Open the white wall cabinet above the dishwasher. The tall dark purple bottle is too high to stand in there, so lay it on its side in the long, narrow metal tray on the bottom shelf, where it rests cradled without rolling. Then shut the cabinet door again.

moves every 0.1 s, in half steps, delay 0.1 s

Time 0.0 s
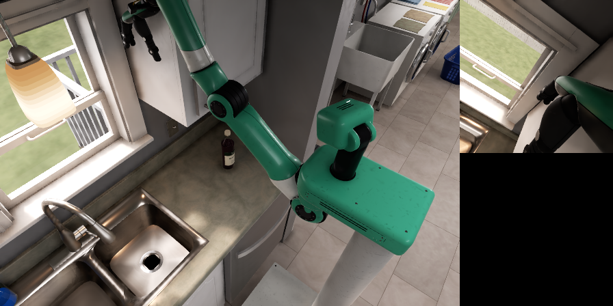C547 R423628484500600500423500564119t521486652i530630654m506630655

hold
R481500493502498506500t500506501i500494501m500494500
R452502485507498517500t500511501i500489501m500488500
R431504476509496524500t500511501i500488501m500488500
R427508471509494531500t500512500i500489500m500488500
R439510468505492534500t500512500i500489500m500488500
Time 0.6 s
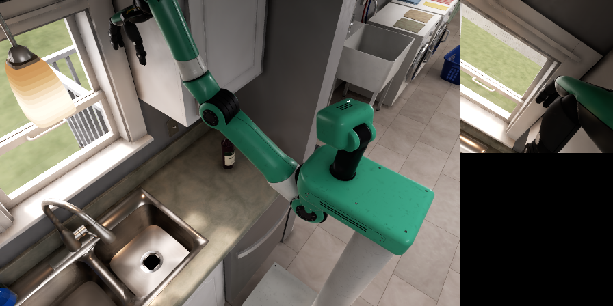C547 R411628481486599505422486561100t521498653i530617655m506618654

R453514468504492534500t500512500i500490500m500488500
R475518470502490535500t500513500i500490500m500488500
R498520470500488535500t500511500i500489500m500488500
R519524472495488533500t500499500i500501500m500499500
R535526469492488531500t500506500i500496500m500498500
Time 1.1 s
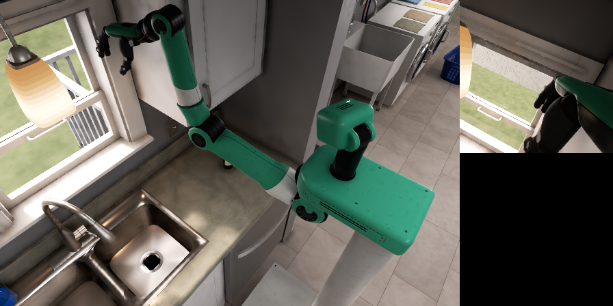C547 R402632472453588506427457553064t521516653i530601655m506600655

R551528467492486531500t500501500m500497500
R567530464490486532500t500504500
R583532462487486529500i500499500m500499500
R593534461487486527500t500512499i500493499m500497499
R596534466488488522500t500502500i500497500m500499500
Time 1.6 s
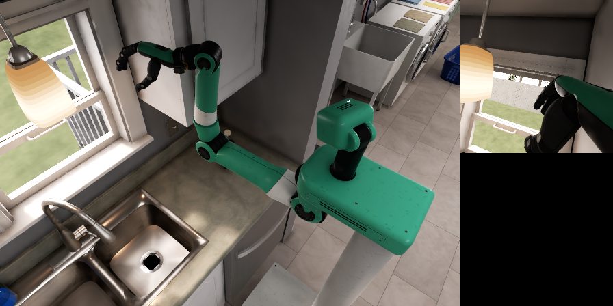C547 R419639461428569493438439549060t521518653i530599655m506598655

R600534471487490518500t500505500i500495500m500497500
R602532477485492515500t500496500i500502500m500500501
R604532485485494513500
R602532494482498509500m500501500
R604530506481500505500
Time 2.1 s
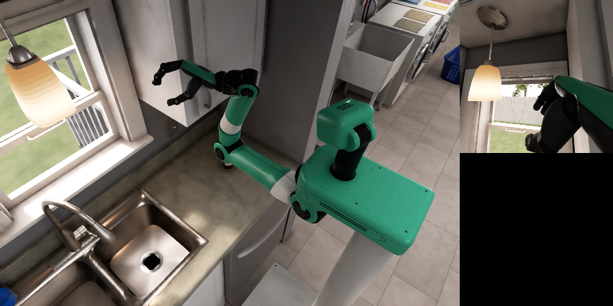C547 R447648453417553482447435554055t521521653i530596655m506596655

R601532519480504504500
R600534530477508500500
R595534540477510498500
R590534551474514497500
R580538562472518498500
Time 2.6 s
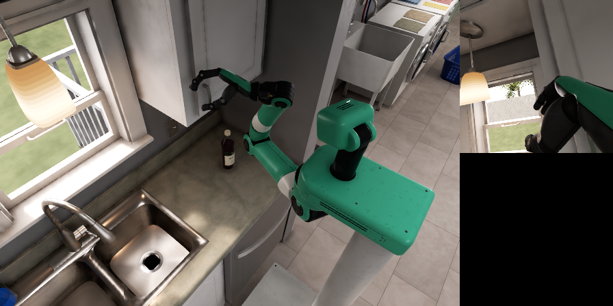C547 R473657460413545479454445570056t521520653i530596654m506596655

R569540568473520499500
R555540568473522501500
R541542565474524503500
R526542563477526507500
R513540559479526508500
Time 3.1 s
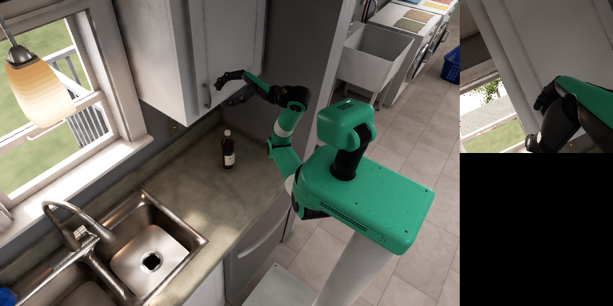C547 R489668479408538487473465590056t521520653i530596654m506596655

R505534546483524505500
R502524535488518503500
R500514521494512502500
hold
hold
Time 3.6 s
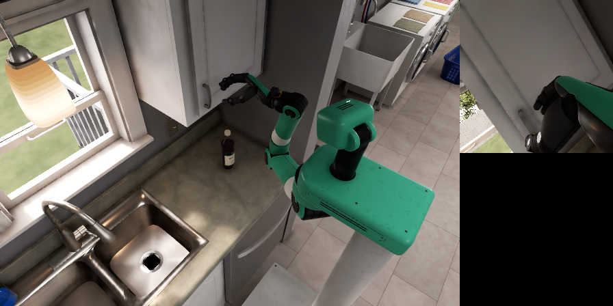C547 R490675489405532498489476596056t521520653i530596654m506596655

R500498500500500500500
Rt500501500m500499500
R492504502t500505500i500495500m500495500
R480514504
R468522503t500504500i500495500m500495500
R459528503t500504500i500495500m500495500
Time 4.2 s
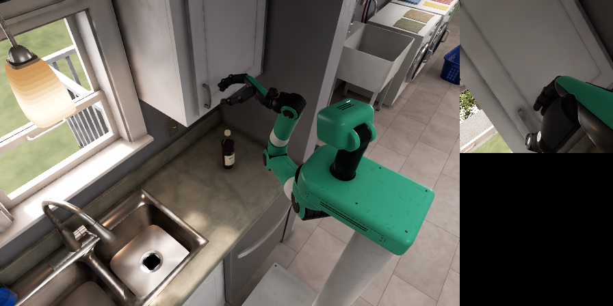C547 R488676489405533498489476596049t522523653i530593655m506593655

R457526504i500495500m500495500
R462518505500500500500t500503500i500495500m500495500
R468512505t500503500i500495500m500495500
R471510506t500504500i500495500m500495500
R476508505t500504500i500495500m500495500
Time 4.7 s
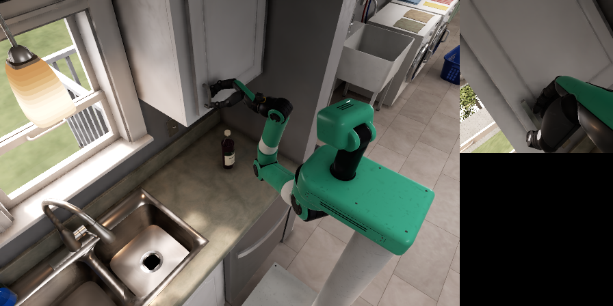C547 R478682491406533497489476596037t522528653i530586655m506585655

R480506502t500504500i500495500m500496500
R482504503500498500500t500504500i500495500m500497501
Rt500504500i500496500m500499502
Rt499504500i500496500m500499502
Rt499505500i500496500m500505502
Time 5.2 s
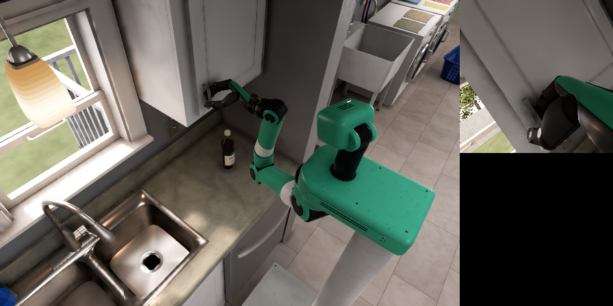C547 R475683492405533499490475596021t522533653i530577654m506572653

Rt500505500i500496500
Rt500505500i500496500
Rt500505500i500496500
Rt500505500i500496500
Rt500505500i500495500
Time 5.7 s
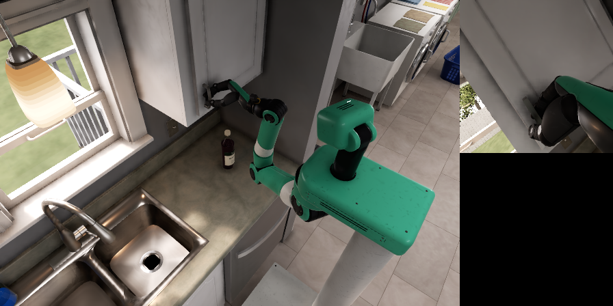C547 R474683492406533498490475596010t521541653i530571655m506571653

Rt500505500i500501500
Rt500505500
Rt500501500i500496499m500503502
R499502498500496500500t501510496i500489497m500499500
R506502492500492500500t502520492i500483494m500496499
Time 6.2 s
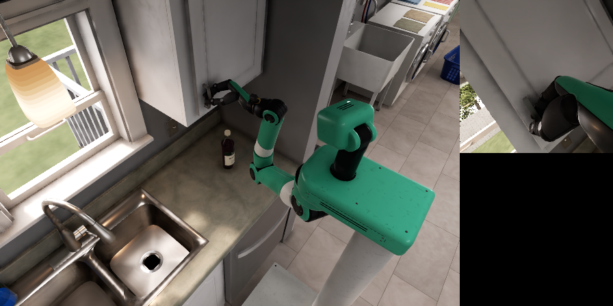C547 R474683491406533498490475596005t522546654i530571655m506571653

R522500483500486500500t502525490i499480492m500494497
R543498475500480500500t501523491
R560498468500476500500t501522491
R572500467500472500500
R580500467500468500500
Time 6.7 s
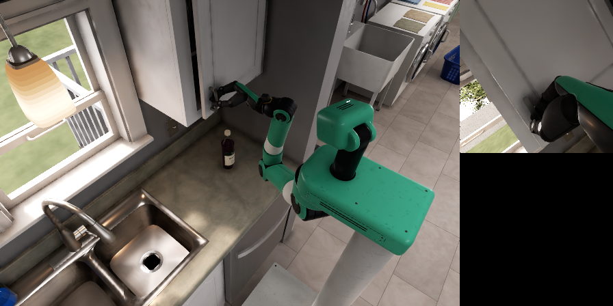C547 R483683486407533486477476594000t523549652i529568654m506569652

R589500468502466499500
R594500473502464499500
R595500477500464500500
R597500483500464500500
R597500489500464500500
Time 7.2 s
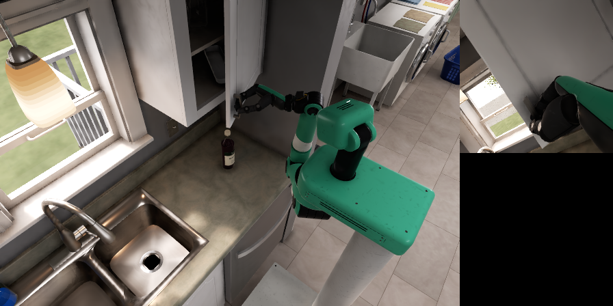C547 R507683476415533459451476584000t523548652i529567654m506568652

R598500493500470500500
R599500497501482502500
R602500502t499523491i500484494
R604500508500502500500
R601500513500508500500
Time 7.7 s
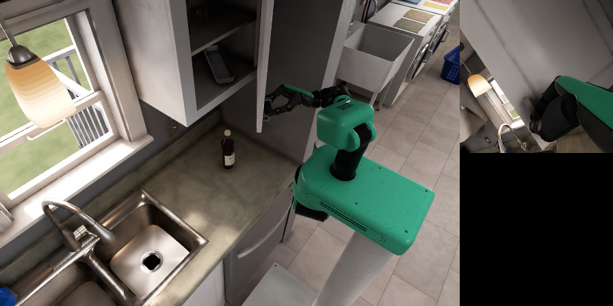C547 R535683474424532444436475573000t523549652i529567654m506568652

R601500519500508500500
R598500524502508499500
R593500527502508499500
R583500528502508499500
R575500529502508499500
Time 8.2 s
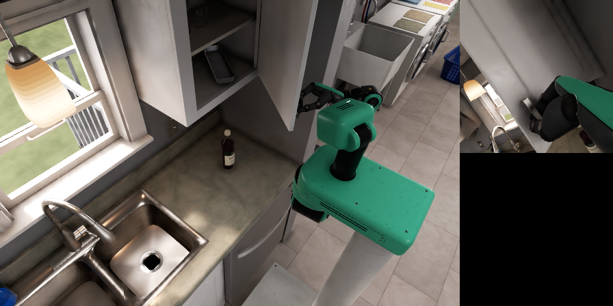C547 R562683479419532450442476578000t523549652i530565653m506568652

R565500529500508500500t498521491i500488495m500496498
R555500526502508499500
R548498524502508501500i499490497
R541498521501508502500
R537498521502510501500
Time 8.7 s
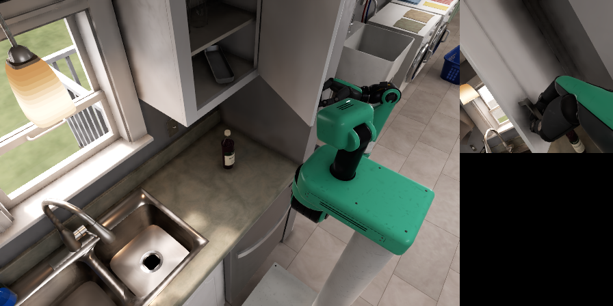C547 R579683487417533454446476581000t523550652i530563651m506568652

R533500520502510501500
R530500518
R525500516501508502500
R525500514501510502500
R523500514502510501500
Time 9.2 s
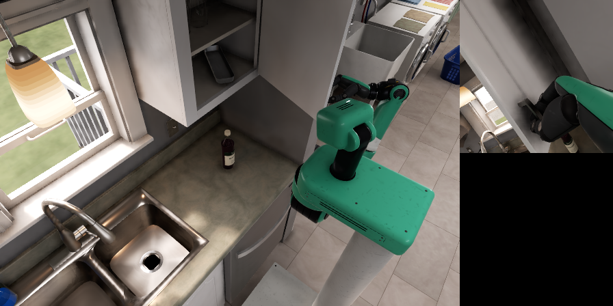C547 R587683492416533456447476582000t522550652i530563651m506568652

R520500511502510501500
R515500508t499521491i500491498m501495497
R509500504
hold
hold
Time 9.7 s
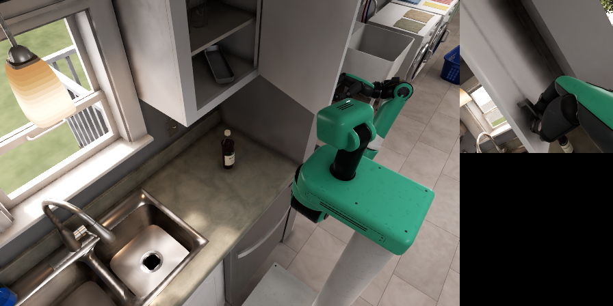C547 R591683495416534458449476583000t522550652i530564652m507568652

R500500500500500500500
hold
R502500499
Ri499492498m500494496
hold
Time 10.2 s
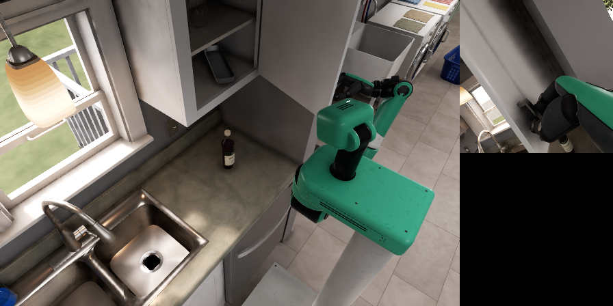C547 R590683495417534456448477582000t522549652i530564652m507568652

Rt499512496i500495499m500497498
Rt500501500i500499500m500499500
Rt500499500i500501500m500501500
Rt500499500i500501500m500502500
Rt500498500i500501500m500502500
Rt500497500i500502500m500503500
Rt499489500i500511501m500509501
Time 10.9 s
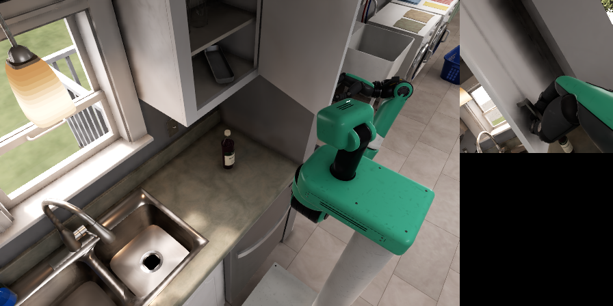C547 R591683495416534457449477583001t523547652i530566652m507571652

Rt499480501i500521502m500515502
Rt499476500i499523501m499519501
Rt499483501i500519501m499516501
Ri500509500m499509500
Ri500503501
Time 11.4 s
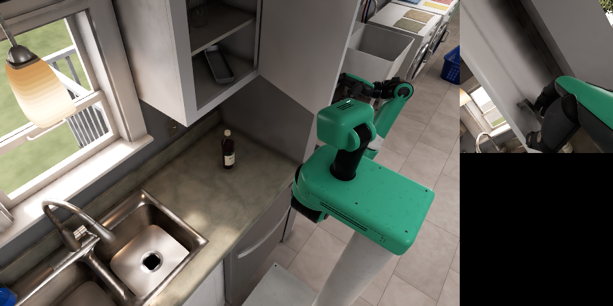C547 R591683495416534458449476583050t521522653i530593654m506593654

hold
Rt500501500
R500498500500502500500
R502498499501504502500
R504498499501504504500
R504500501
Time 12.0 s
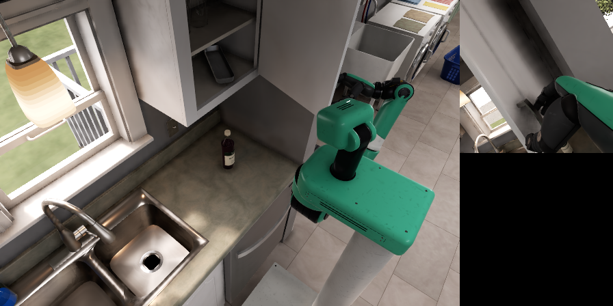C547 R591683495415533460451476584052t521522653i530594655m506594654

R502498501500502500500
R502498501
R502498501
R502498501
R502498501
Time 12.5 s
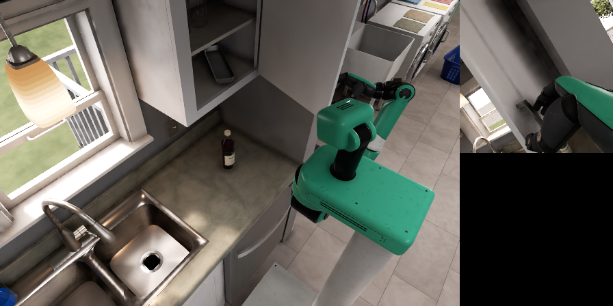C547 R592683495414533461452475584052t521522653i530594655m506594654

R502500501
R502500501
hold
hold
R513496502t500498500i500502500m500502500
R529494508t500492500i500508500m500508500
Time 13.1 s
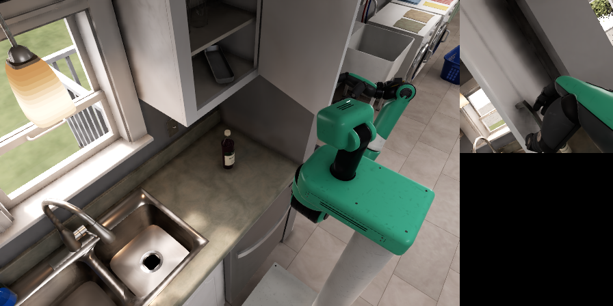C547 R592683496414533461452475584052t521522653i530594655m506594654

R547496512501508504500t500487500i500513500m500513500
R560500508502518506500t500483500i500516500m500516500
R574504481501524504500t500483500i500517500m500517501
R576506451501524502500
R555506422504518499500m500506500
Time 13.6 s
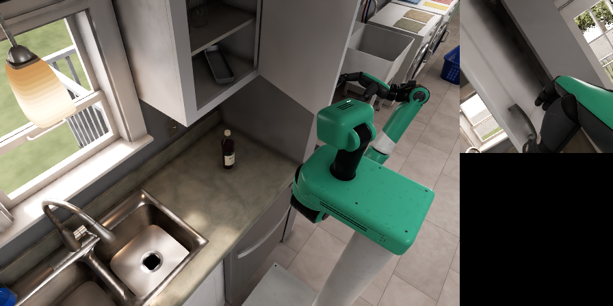C547 R607682496409530471463474589088t521504654i530612655m505612655

R526508403503512495500
R499508394502506491500
R477508396501502489500
R454510405501498487500
R438510414500496485500
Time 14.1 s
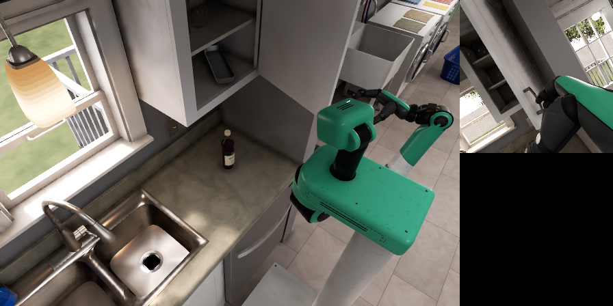C547 R612685471408536484473473592100t521498653i530618655m505618655

R423510426500494485500
R412510438500492485500
R403512451500492485500
R398512465498492486500
R394512485499492488500
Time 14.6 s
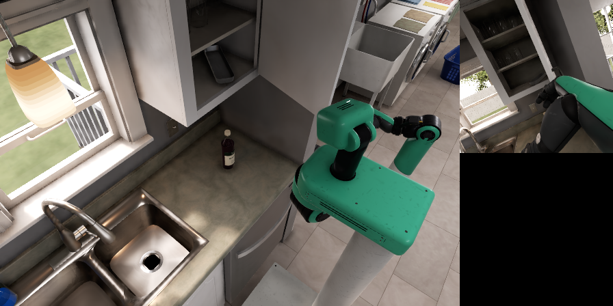C547 R590688452415549481466477591100t521498653i530618655m505618655

R393514504499494488500
R393516520496494487500
R399514531497494488500
R409514538497496490500
R426512538498498492500
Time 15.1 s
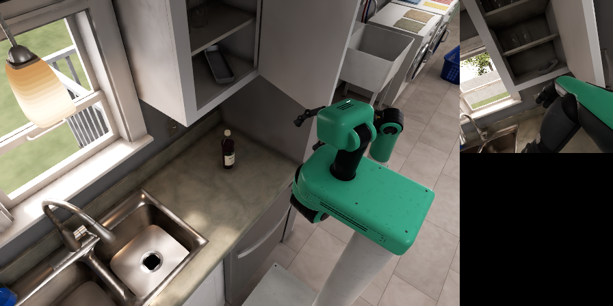C547 R562693454423558474458484589100t521498653i530618655m505618655

R443508533498498494500
R459506524
R477504513
hold
hold
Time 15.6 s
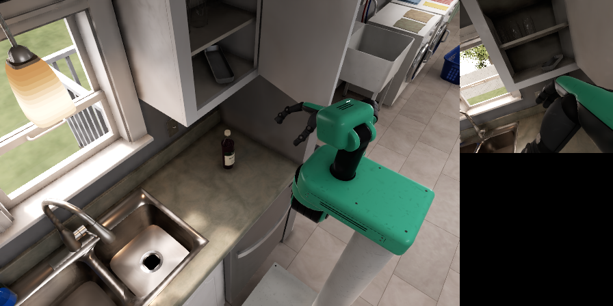C547 R549695461426561472456488589100t521498653i530618655m505618655

hold
R502522501501494504500
R503546503502486508500
R504566505506482513500
R502582506506482515500
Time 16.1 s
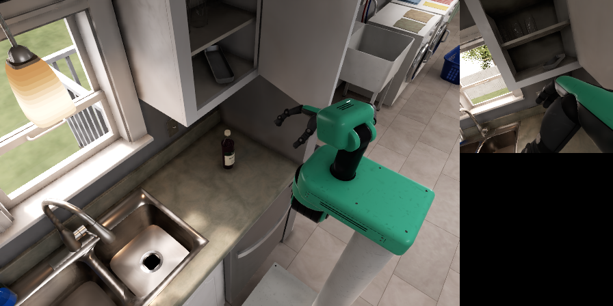C547 R549700461426559469452485587100t521498653i530618655m505618655

R495594512508486514500
R487600520510492514500
R481594535509496510500
R475584551509500504500
R469574567510504497500
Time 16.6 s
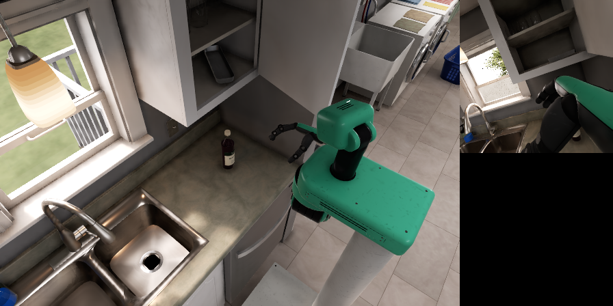C547 R546726466422551465446471579100t521498653i530618655m505618655

R467566574510506493500
R467560580509506489500
R467556582508506485500
R468554584508506483500
R468550586507506481500
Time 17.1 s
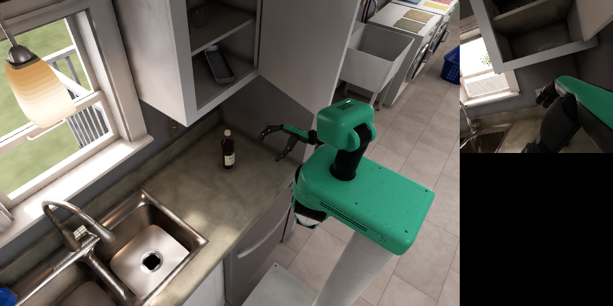C547 R537745487424558471446469578100t521498653i530618655m505618655

R467548588507506479500
R467548588507504479500
R467548588508504477500
R465548587508506477500
R465548587505506476500
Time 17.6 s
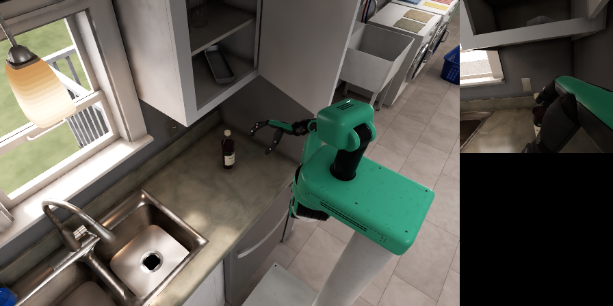C547 R529761511436573475442476577100t521498653i530618655m505618655

R465546587505504476500
R460548586507502475500
R457550583507502473500
R454552578507502473500
R449552571507500473500
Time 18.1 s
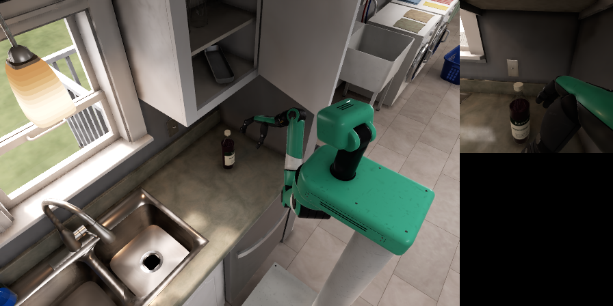C547 R519777535455587478438487577100t521498653i530618655m505618655

R447548555505498476500
R450540537505496480500
R459530524506496484500
R467520516505498488500
R482508509
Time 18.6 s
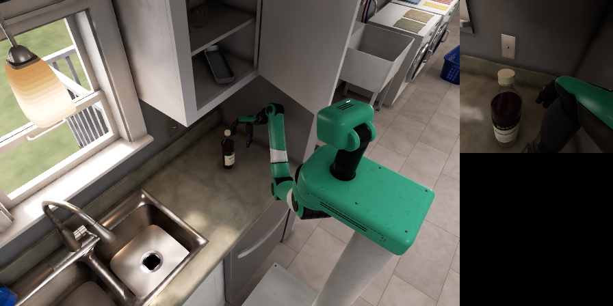C547 R507791547475594478433499574100t521498653i530618655m505618655

hold
hold
hold
hold
hold
R489508491t500504500i500496500m500495500
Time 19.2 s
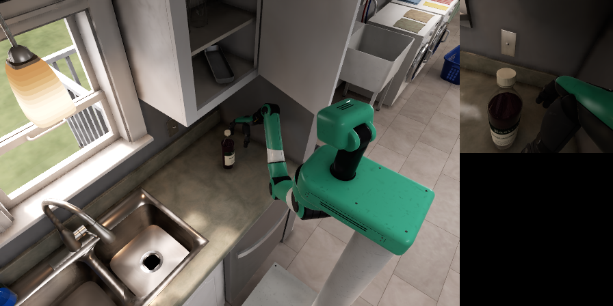C547 R505793549477595480433500574100t521498653i530618655m505618655

R478516481
R470524473t500504500m500495500
R466526468t500504500i500496500m500495500
R465522466t500504500m500495500
R468518470i500496500m500495500
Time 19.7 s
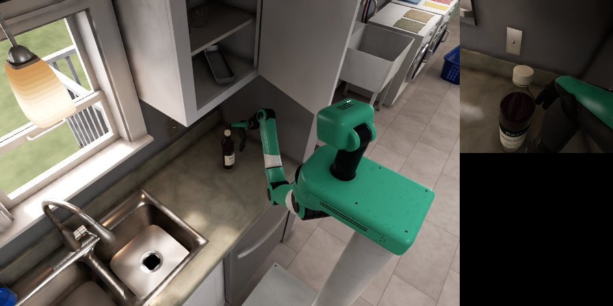C547 R498797543477595480433500574090t521503653i530614655m506612655

R471512473t500504500i500496500m500495500
R475506478i500496500m500495500
R486504487t500504500i500496500m500495500
Rt500504500i500496500m500495500
Ri500496500m500495500
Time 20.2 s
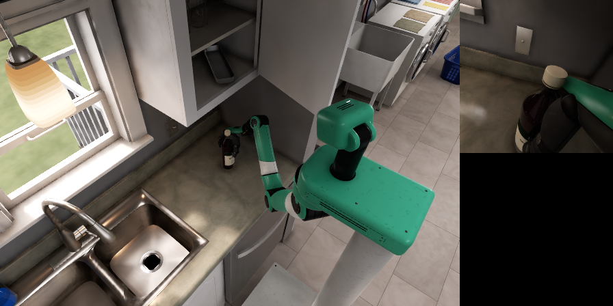C547 R491801537477595480433500574077t521508653i530607655m506604655

Rt500504500i500496500m500495500
Rt500504500i500496500m500495500
Rt500504500i500496500m500495500
Rt500499500i500495500m500499500
Ri500495500
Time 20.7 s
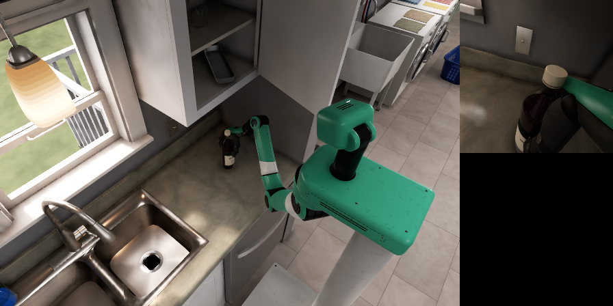C547 R491801537477595480433500574067t521512653i530601655m506598655

Rt500505500i500498500m500498500
Rt501517499i500492499m500494499
Rt501527497i500486498m500491498
Rt502528496i500483497m500490497
Rt502529495i500482497m501488497
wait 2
R500490500
R501476498
R507452496504498499500
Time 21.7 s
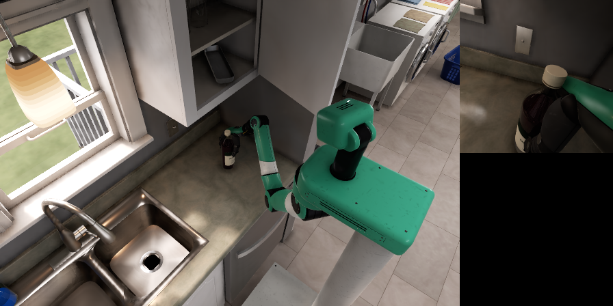C547 R492800537478595480433500574063t521514653i530599654m506596654

R515430494510498499500
R526408488519496501500
R537398483529492500500
R540398480533492499500
R540400478532492497500
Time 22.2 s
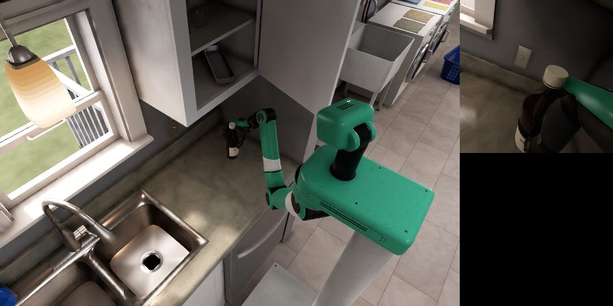C547 R498779534479598497430487570063t521514653i530599654m506596654

R540400478532492497500
R540400478533492499500
R540400478533492499500
R540402478532494497500
R540402478534494496500
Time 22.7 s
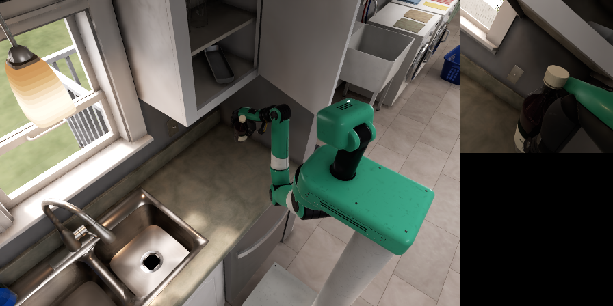C547 R509753529480594527425467558063t522514653i530598654m506596654

R539402476534492496500
R537404477532494497500
R535402477534494496500
R535402477534494496500
R531402477534494495500
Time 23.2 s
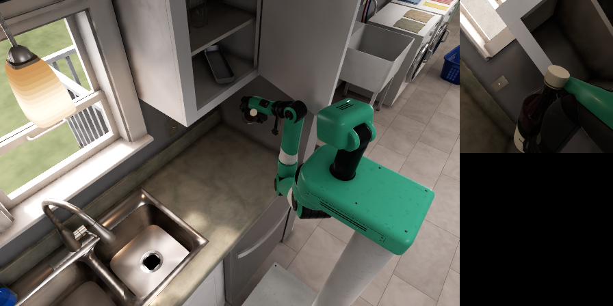C547 R520727524481581555421454540063t523513653i530598654m506595654

R524400476533492493500
R519398478533492493500
R509398479533492493500
R499402482533492491500
R491408484532492489500
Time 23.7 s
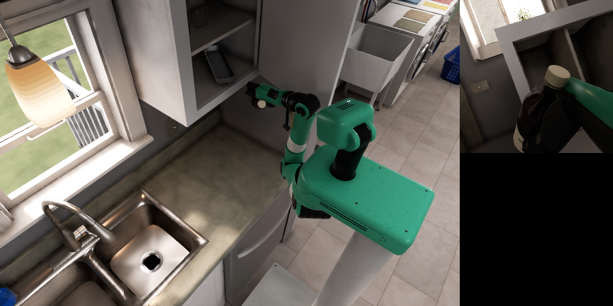C547 R524699519481561577415451518063t524513653i531598654m506595654

R486416487532492487500t498530496m500491498
R477428494531490485500
R470444502529488485500
R460460513529484484500
R455470519526482482500
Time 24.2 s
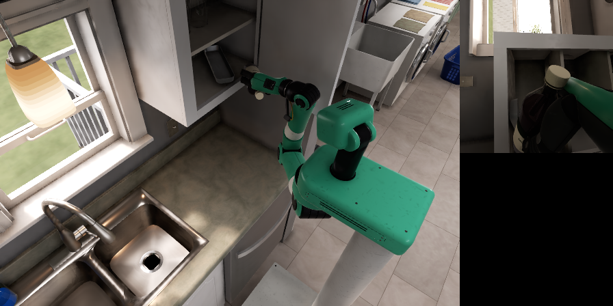C547 R518679519480540589408461496063t524513653i531598654m506595655

R453480524525482485500
R453486524523482485500
R462492521517484487500
R475492513512490492500t496530496
R487494506
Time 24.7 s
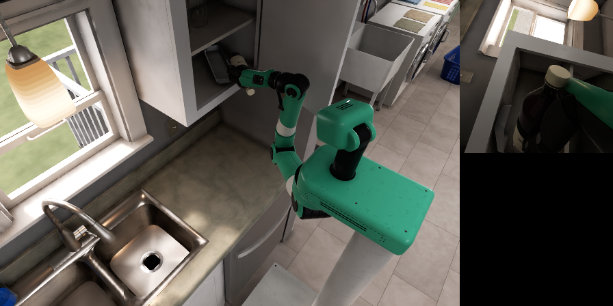C547 R506675525470527592406478476063t524513653i531598654m506595655

R496496499502498499500
hold
hold
hold
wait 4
R487496514
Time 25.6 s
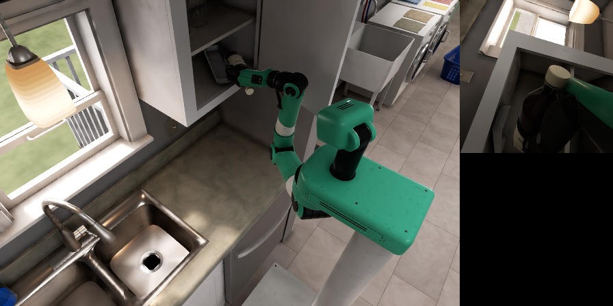C547 R505675526469526591406479474063t524513653i531598654m506595655

R472498533
R455502552502498499500t495530495
R445502563
R439502570
R439500570
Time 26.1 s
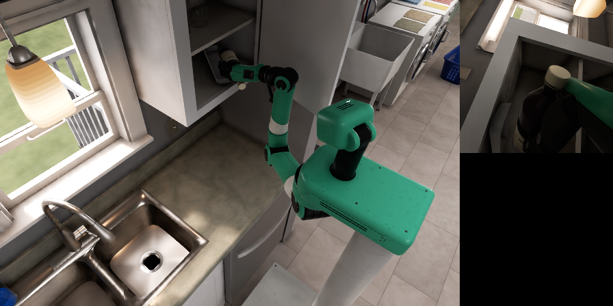C547 R496676537468526591406479473063t522513653i531598654m506595655

R443500570502498501500
R449500571
R463502569504498499500
R477500565505498496500
R493498562503500497500
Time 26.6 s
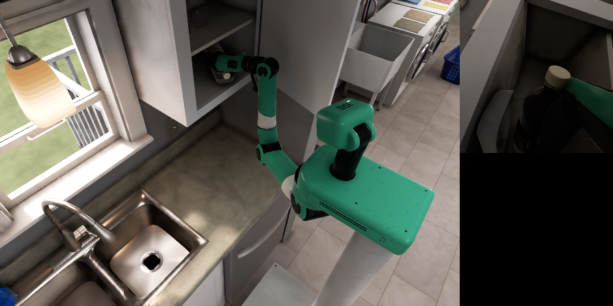C547 R481678558467526591406480472063t522513653i531598654m506595655

R500500558503500497500
R503502553505500496500
R503508547505500495500
R504518534505500495500
R502524520504500493500
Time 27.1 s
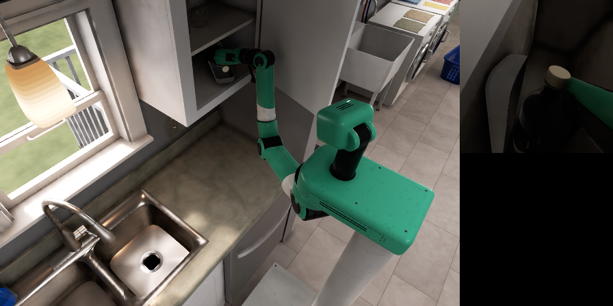C547 R480681574468526591405485471063t522513653i531598654m506595655

R501524510
R499518504503502495500
R501516502t498530496m501490498
R499512498
R501510498
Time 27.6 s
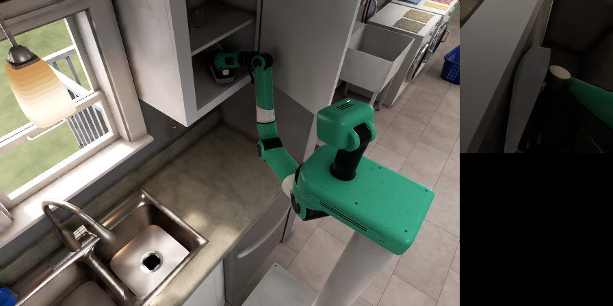C547 R480688578470527592405491472063t522513653i531598654m506596655

R501504498
R501502498502500499500
hold
R500500500
hold
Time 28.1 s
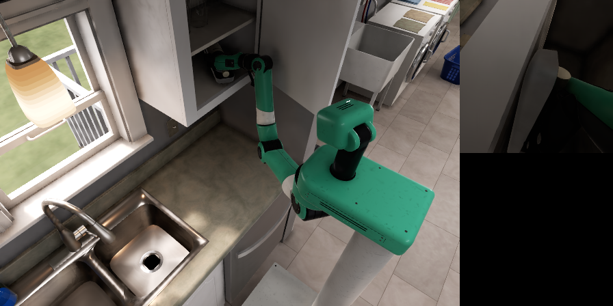C547 R480690578470526592404491472063t521513653i531598654m507596655

R499496498
Rt499529495m500489497
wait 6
Rt500528496i499484498m500490498
R500500500500500500500t500514499i499492499m500495499
R500502500t499500500i500501500m501500500
Rt500499500m500501500
Rt500499500i500502500m500502500
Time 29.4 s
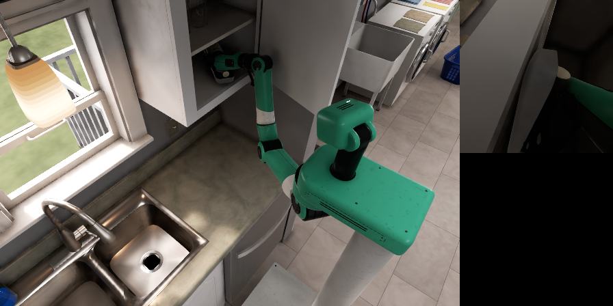C547 R480690578470526592404491472066t522512653i531599654m507597655

Rt500498500i500502500m500502500
Rt500497500i500503500m500503500
Rt500492500i500509500m500511500
Rt500490500i500513500m499513500
Rt500495500i499511500
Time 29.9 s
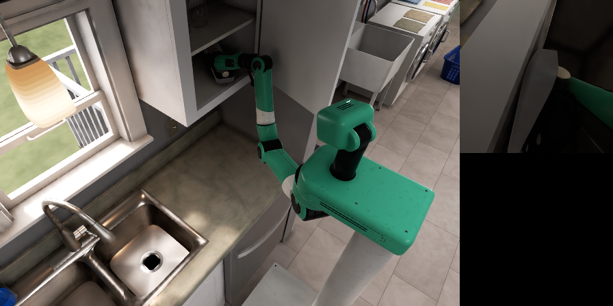C547 R480690578471527592404491472079t521506653i531606655m507605655

Rt501500500i499503500
Rt500502500m500501500
Rt500502500
R500498500i500499500
R500494500i500499500
R502486499501498504500
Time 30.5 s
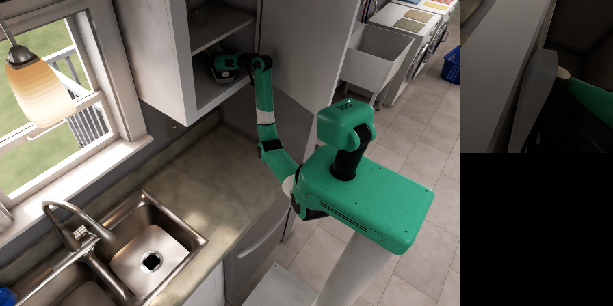C547 R480690578471527592404491472087t521504653i530612655m506612655

R501476498500498506500
R505466488498500509500
R509456474498500513500
R519458449496500514500
R524472423495500512500
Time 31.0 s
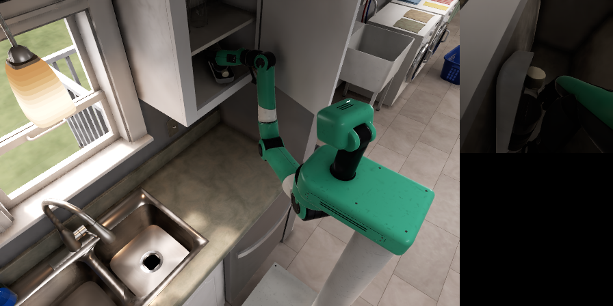C547 R482681573468526591406482472087t521504653i530611655m506612655

R525488414497500511500
R528498417499500511500
R526504432498500509500
R524508452498500507500
R516508475499500504500
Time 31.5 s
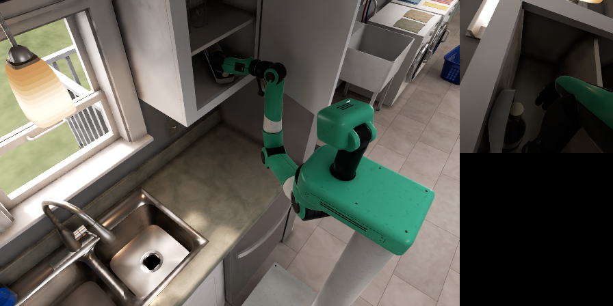C547 R489679552466524591408472472087t521504653i530611655m506612655

R506504492
R499502498
hold
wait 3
R499500502
hold
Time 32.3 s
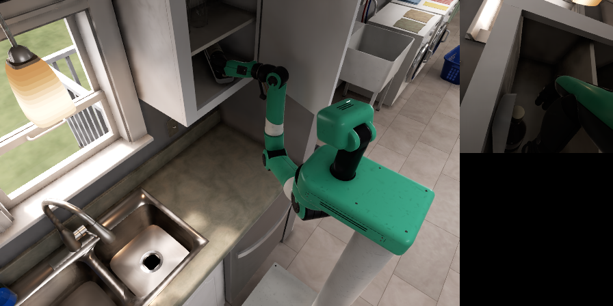C547 R490680550465524591408471472087t521504653i530611655m506612655

hold
R501502498
R511508488501502504500
R523514479500502506500
R532522468499502511500
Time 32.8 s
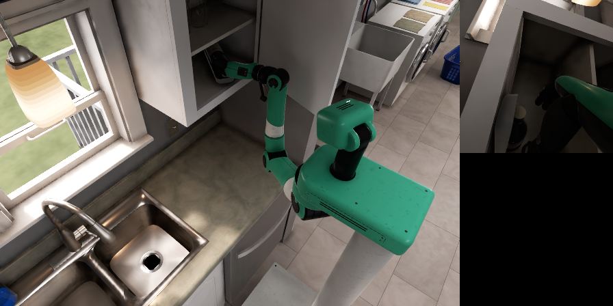C547 R492681548466523591409470473087t521504653i530611655m506612655

R542530459500502515500
R550540450501502516500
R555550447499504517500
R555558447499504517500
R556562449499502517500
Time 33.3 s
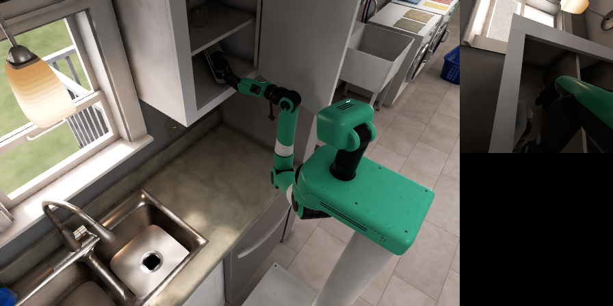C547 R505692535465518592413456476087t521504653i530611655m506612655

R556570455495502518500
R559578460492502517500
R563578467491500513500
R570576474489498512500
R578570482486494510500
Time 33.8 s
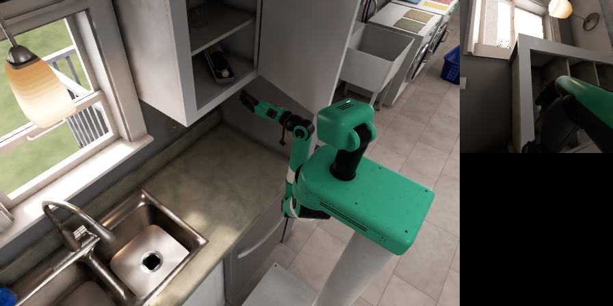C547 R521712523463518591421442479087t521504653i530611655m506612655

R587564490484492509500
R595556496481490505500
R597548497482488503500
R602542500482488503500
R604536501480486504500
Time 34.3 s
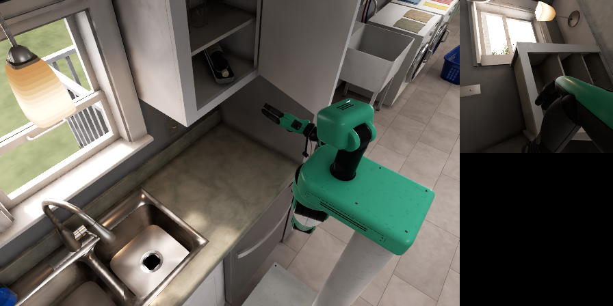C547 R546728520453528584427434481087t521504653i530611655m506612655

R606528501480484504500
R609520502480484504500
R611506504478484502500
R609488504477482500500
R602464506479478500500
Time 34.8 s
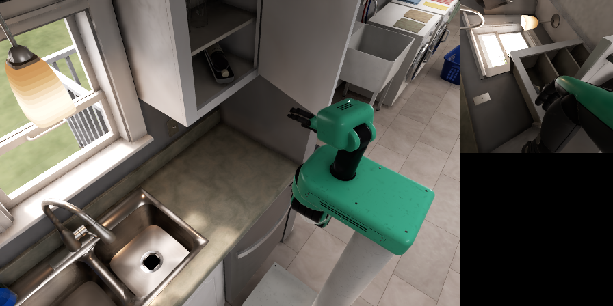C547 R575734519440540569433428483087t521504653i530611655m506612655

R590442510479476500500
R562418512481476499500
R530404512485476498500
R504410507489478497500
R488424501491482496500
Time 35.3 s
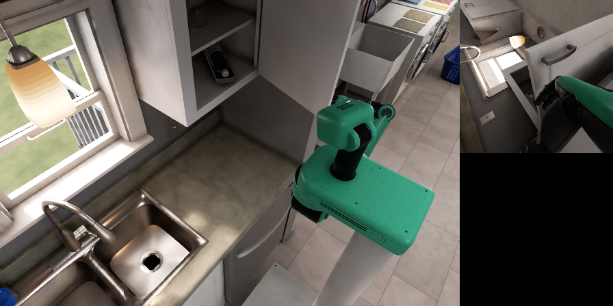C547 R592715520426549546438425480087t521504653i530611655m506612655

R481444499495488497500
R485462498498492499500
R493480498
hold
hold
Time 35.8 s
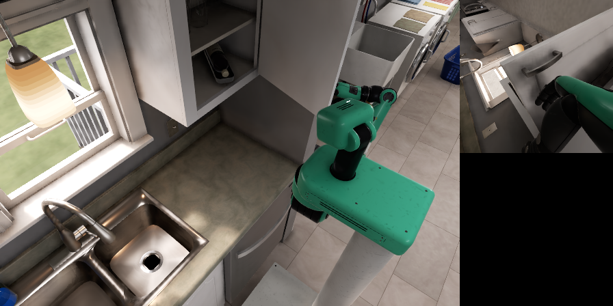C547 R588704520423552537438425477087t521504653i530611655m506612655

hold
R485500490
R471500479
R456500469500498500500
R443498462
R427500456502496499500
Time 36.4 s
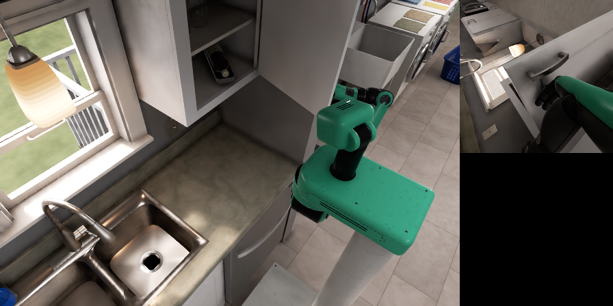C547 R583704516423552537438425477086t521504653i529609655m506612655

R421500458502494499500i501502500
R419500463i501502500
R414498468500496500500i500501500
R412498475500494500500
R412500482
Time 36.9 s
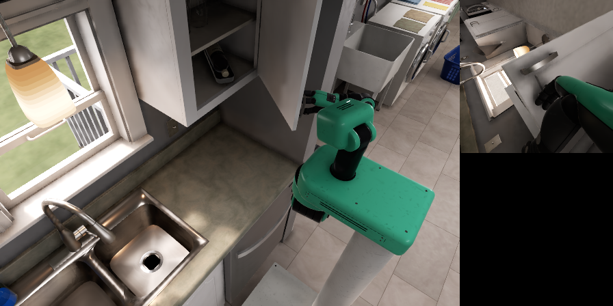C547 R560704505423553535438426475087t521504653i530611655m506612655

R411500488501496502500
R409500495501496502500
R409500503500496500500
R411498509502496499500
R415498514502496501500
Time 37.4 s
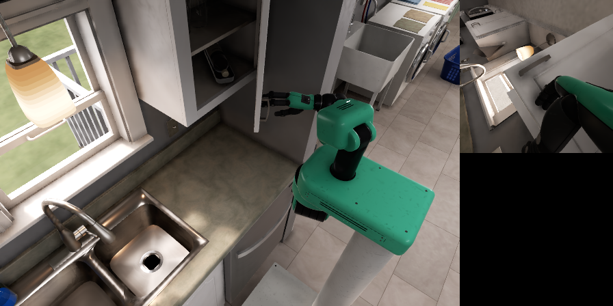C547 R535704502421553532439426473087t521504653i530612655m506612655

R420498517501496502500
R429500520500496500500
R438500524
R446498524
R456498521502498499500
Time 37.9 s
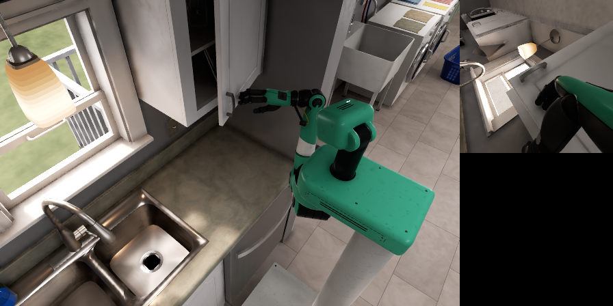C547 R514704507420553529440426470087t521504653i530612655m506611655

R464500521
R470500519
R473498516501500502500
R477500515
R482500511
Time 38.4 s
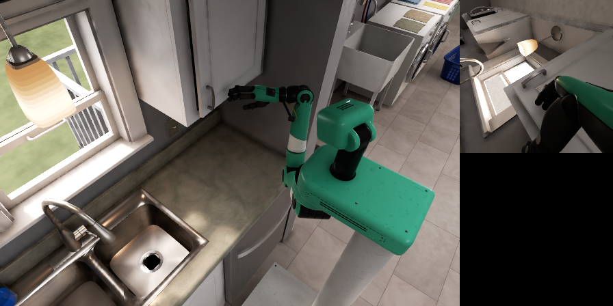C547 R503703513420553528440426469087t521504653i530612655m506611655

R486498508500500500500
R488498510
R488500510
R488500508
R490500507
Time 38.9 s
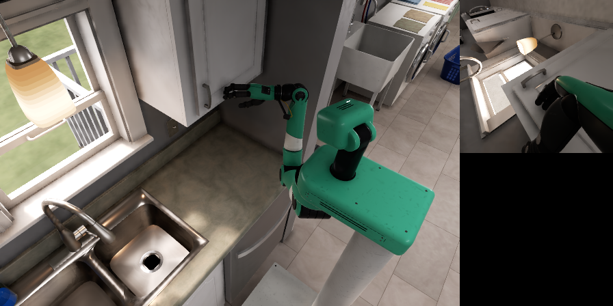C547 R499703516420553528440426469087t521504653i530612655m506611655

hold
R497502503500500500500
R497502503
Rm498502500
R498502501
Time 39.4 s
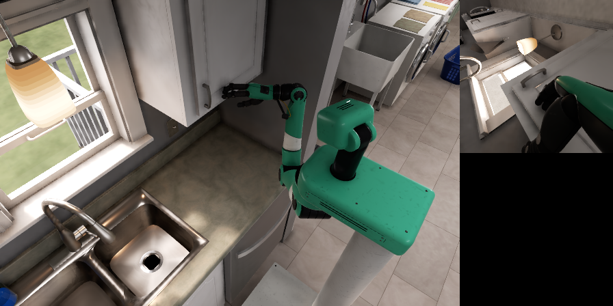C547 R498703516419552528441426468086t521504653i530612655m507610654

R510506491m498503500
R526508480
R543512467m500501500
R551516459m501499500
R554516455
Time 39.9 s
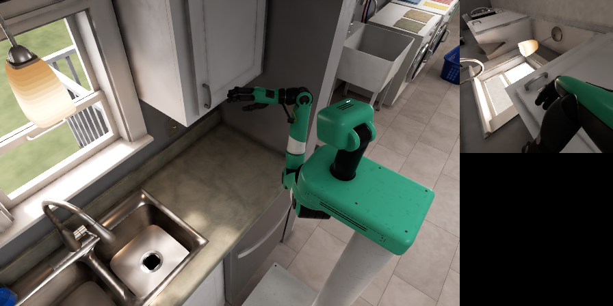C547 R505706511420552528441426468087t521504653i530612655m505612654

R552516458
R546514464
R535512471
R522508481
R512504490
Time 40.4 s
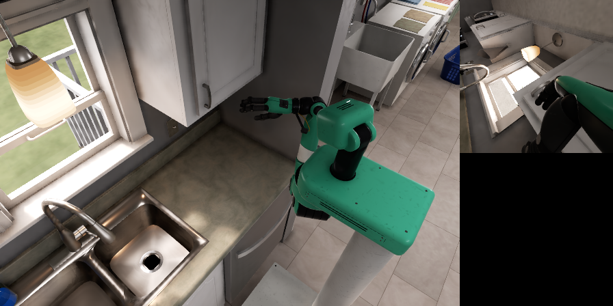C547 R517709501420552529441426468087t521504653i530612655m506611654

R505502496
hold
R500500500
hold
hold
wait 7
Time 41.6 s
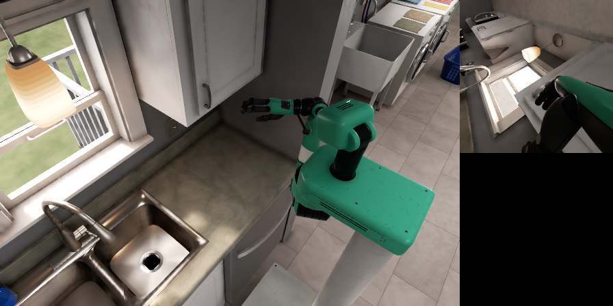C547 R518710500420552528441426468087t521504653i530612655m506611654

hold
hold
hold
hold
hold
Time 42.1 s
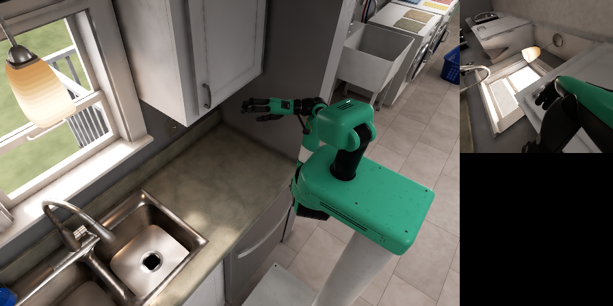C547 R518710500420552528441426468087t521504653i530612655m506611654

done
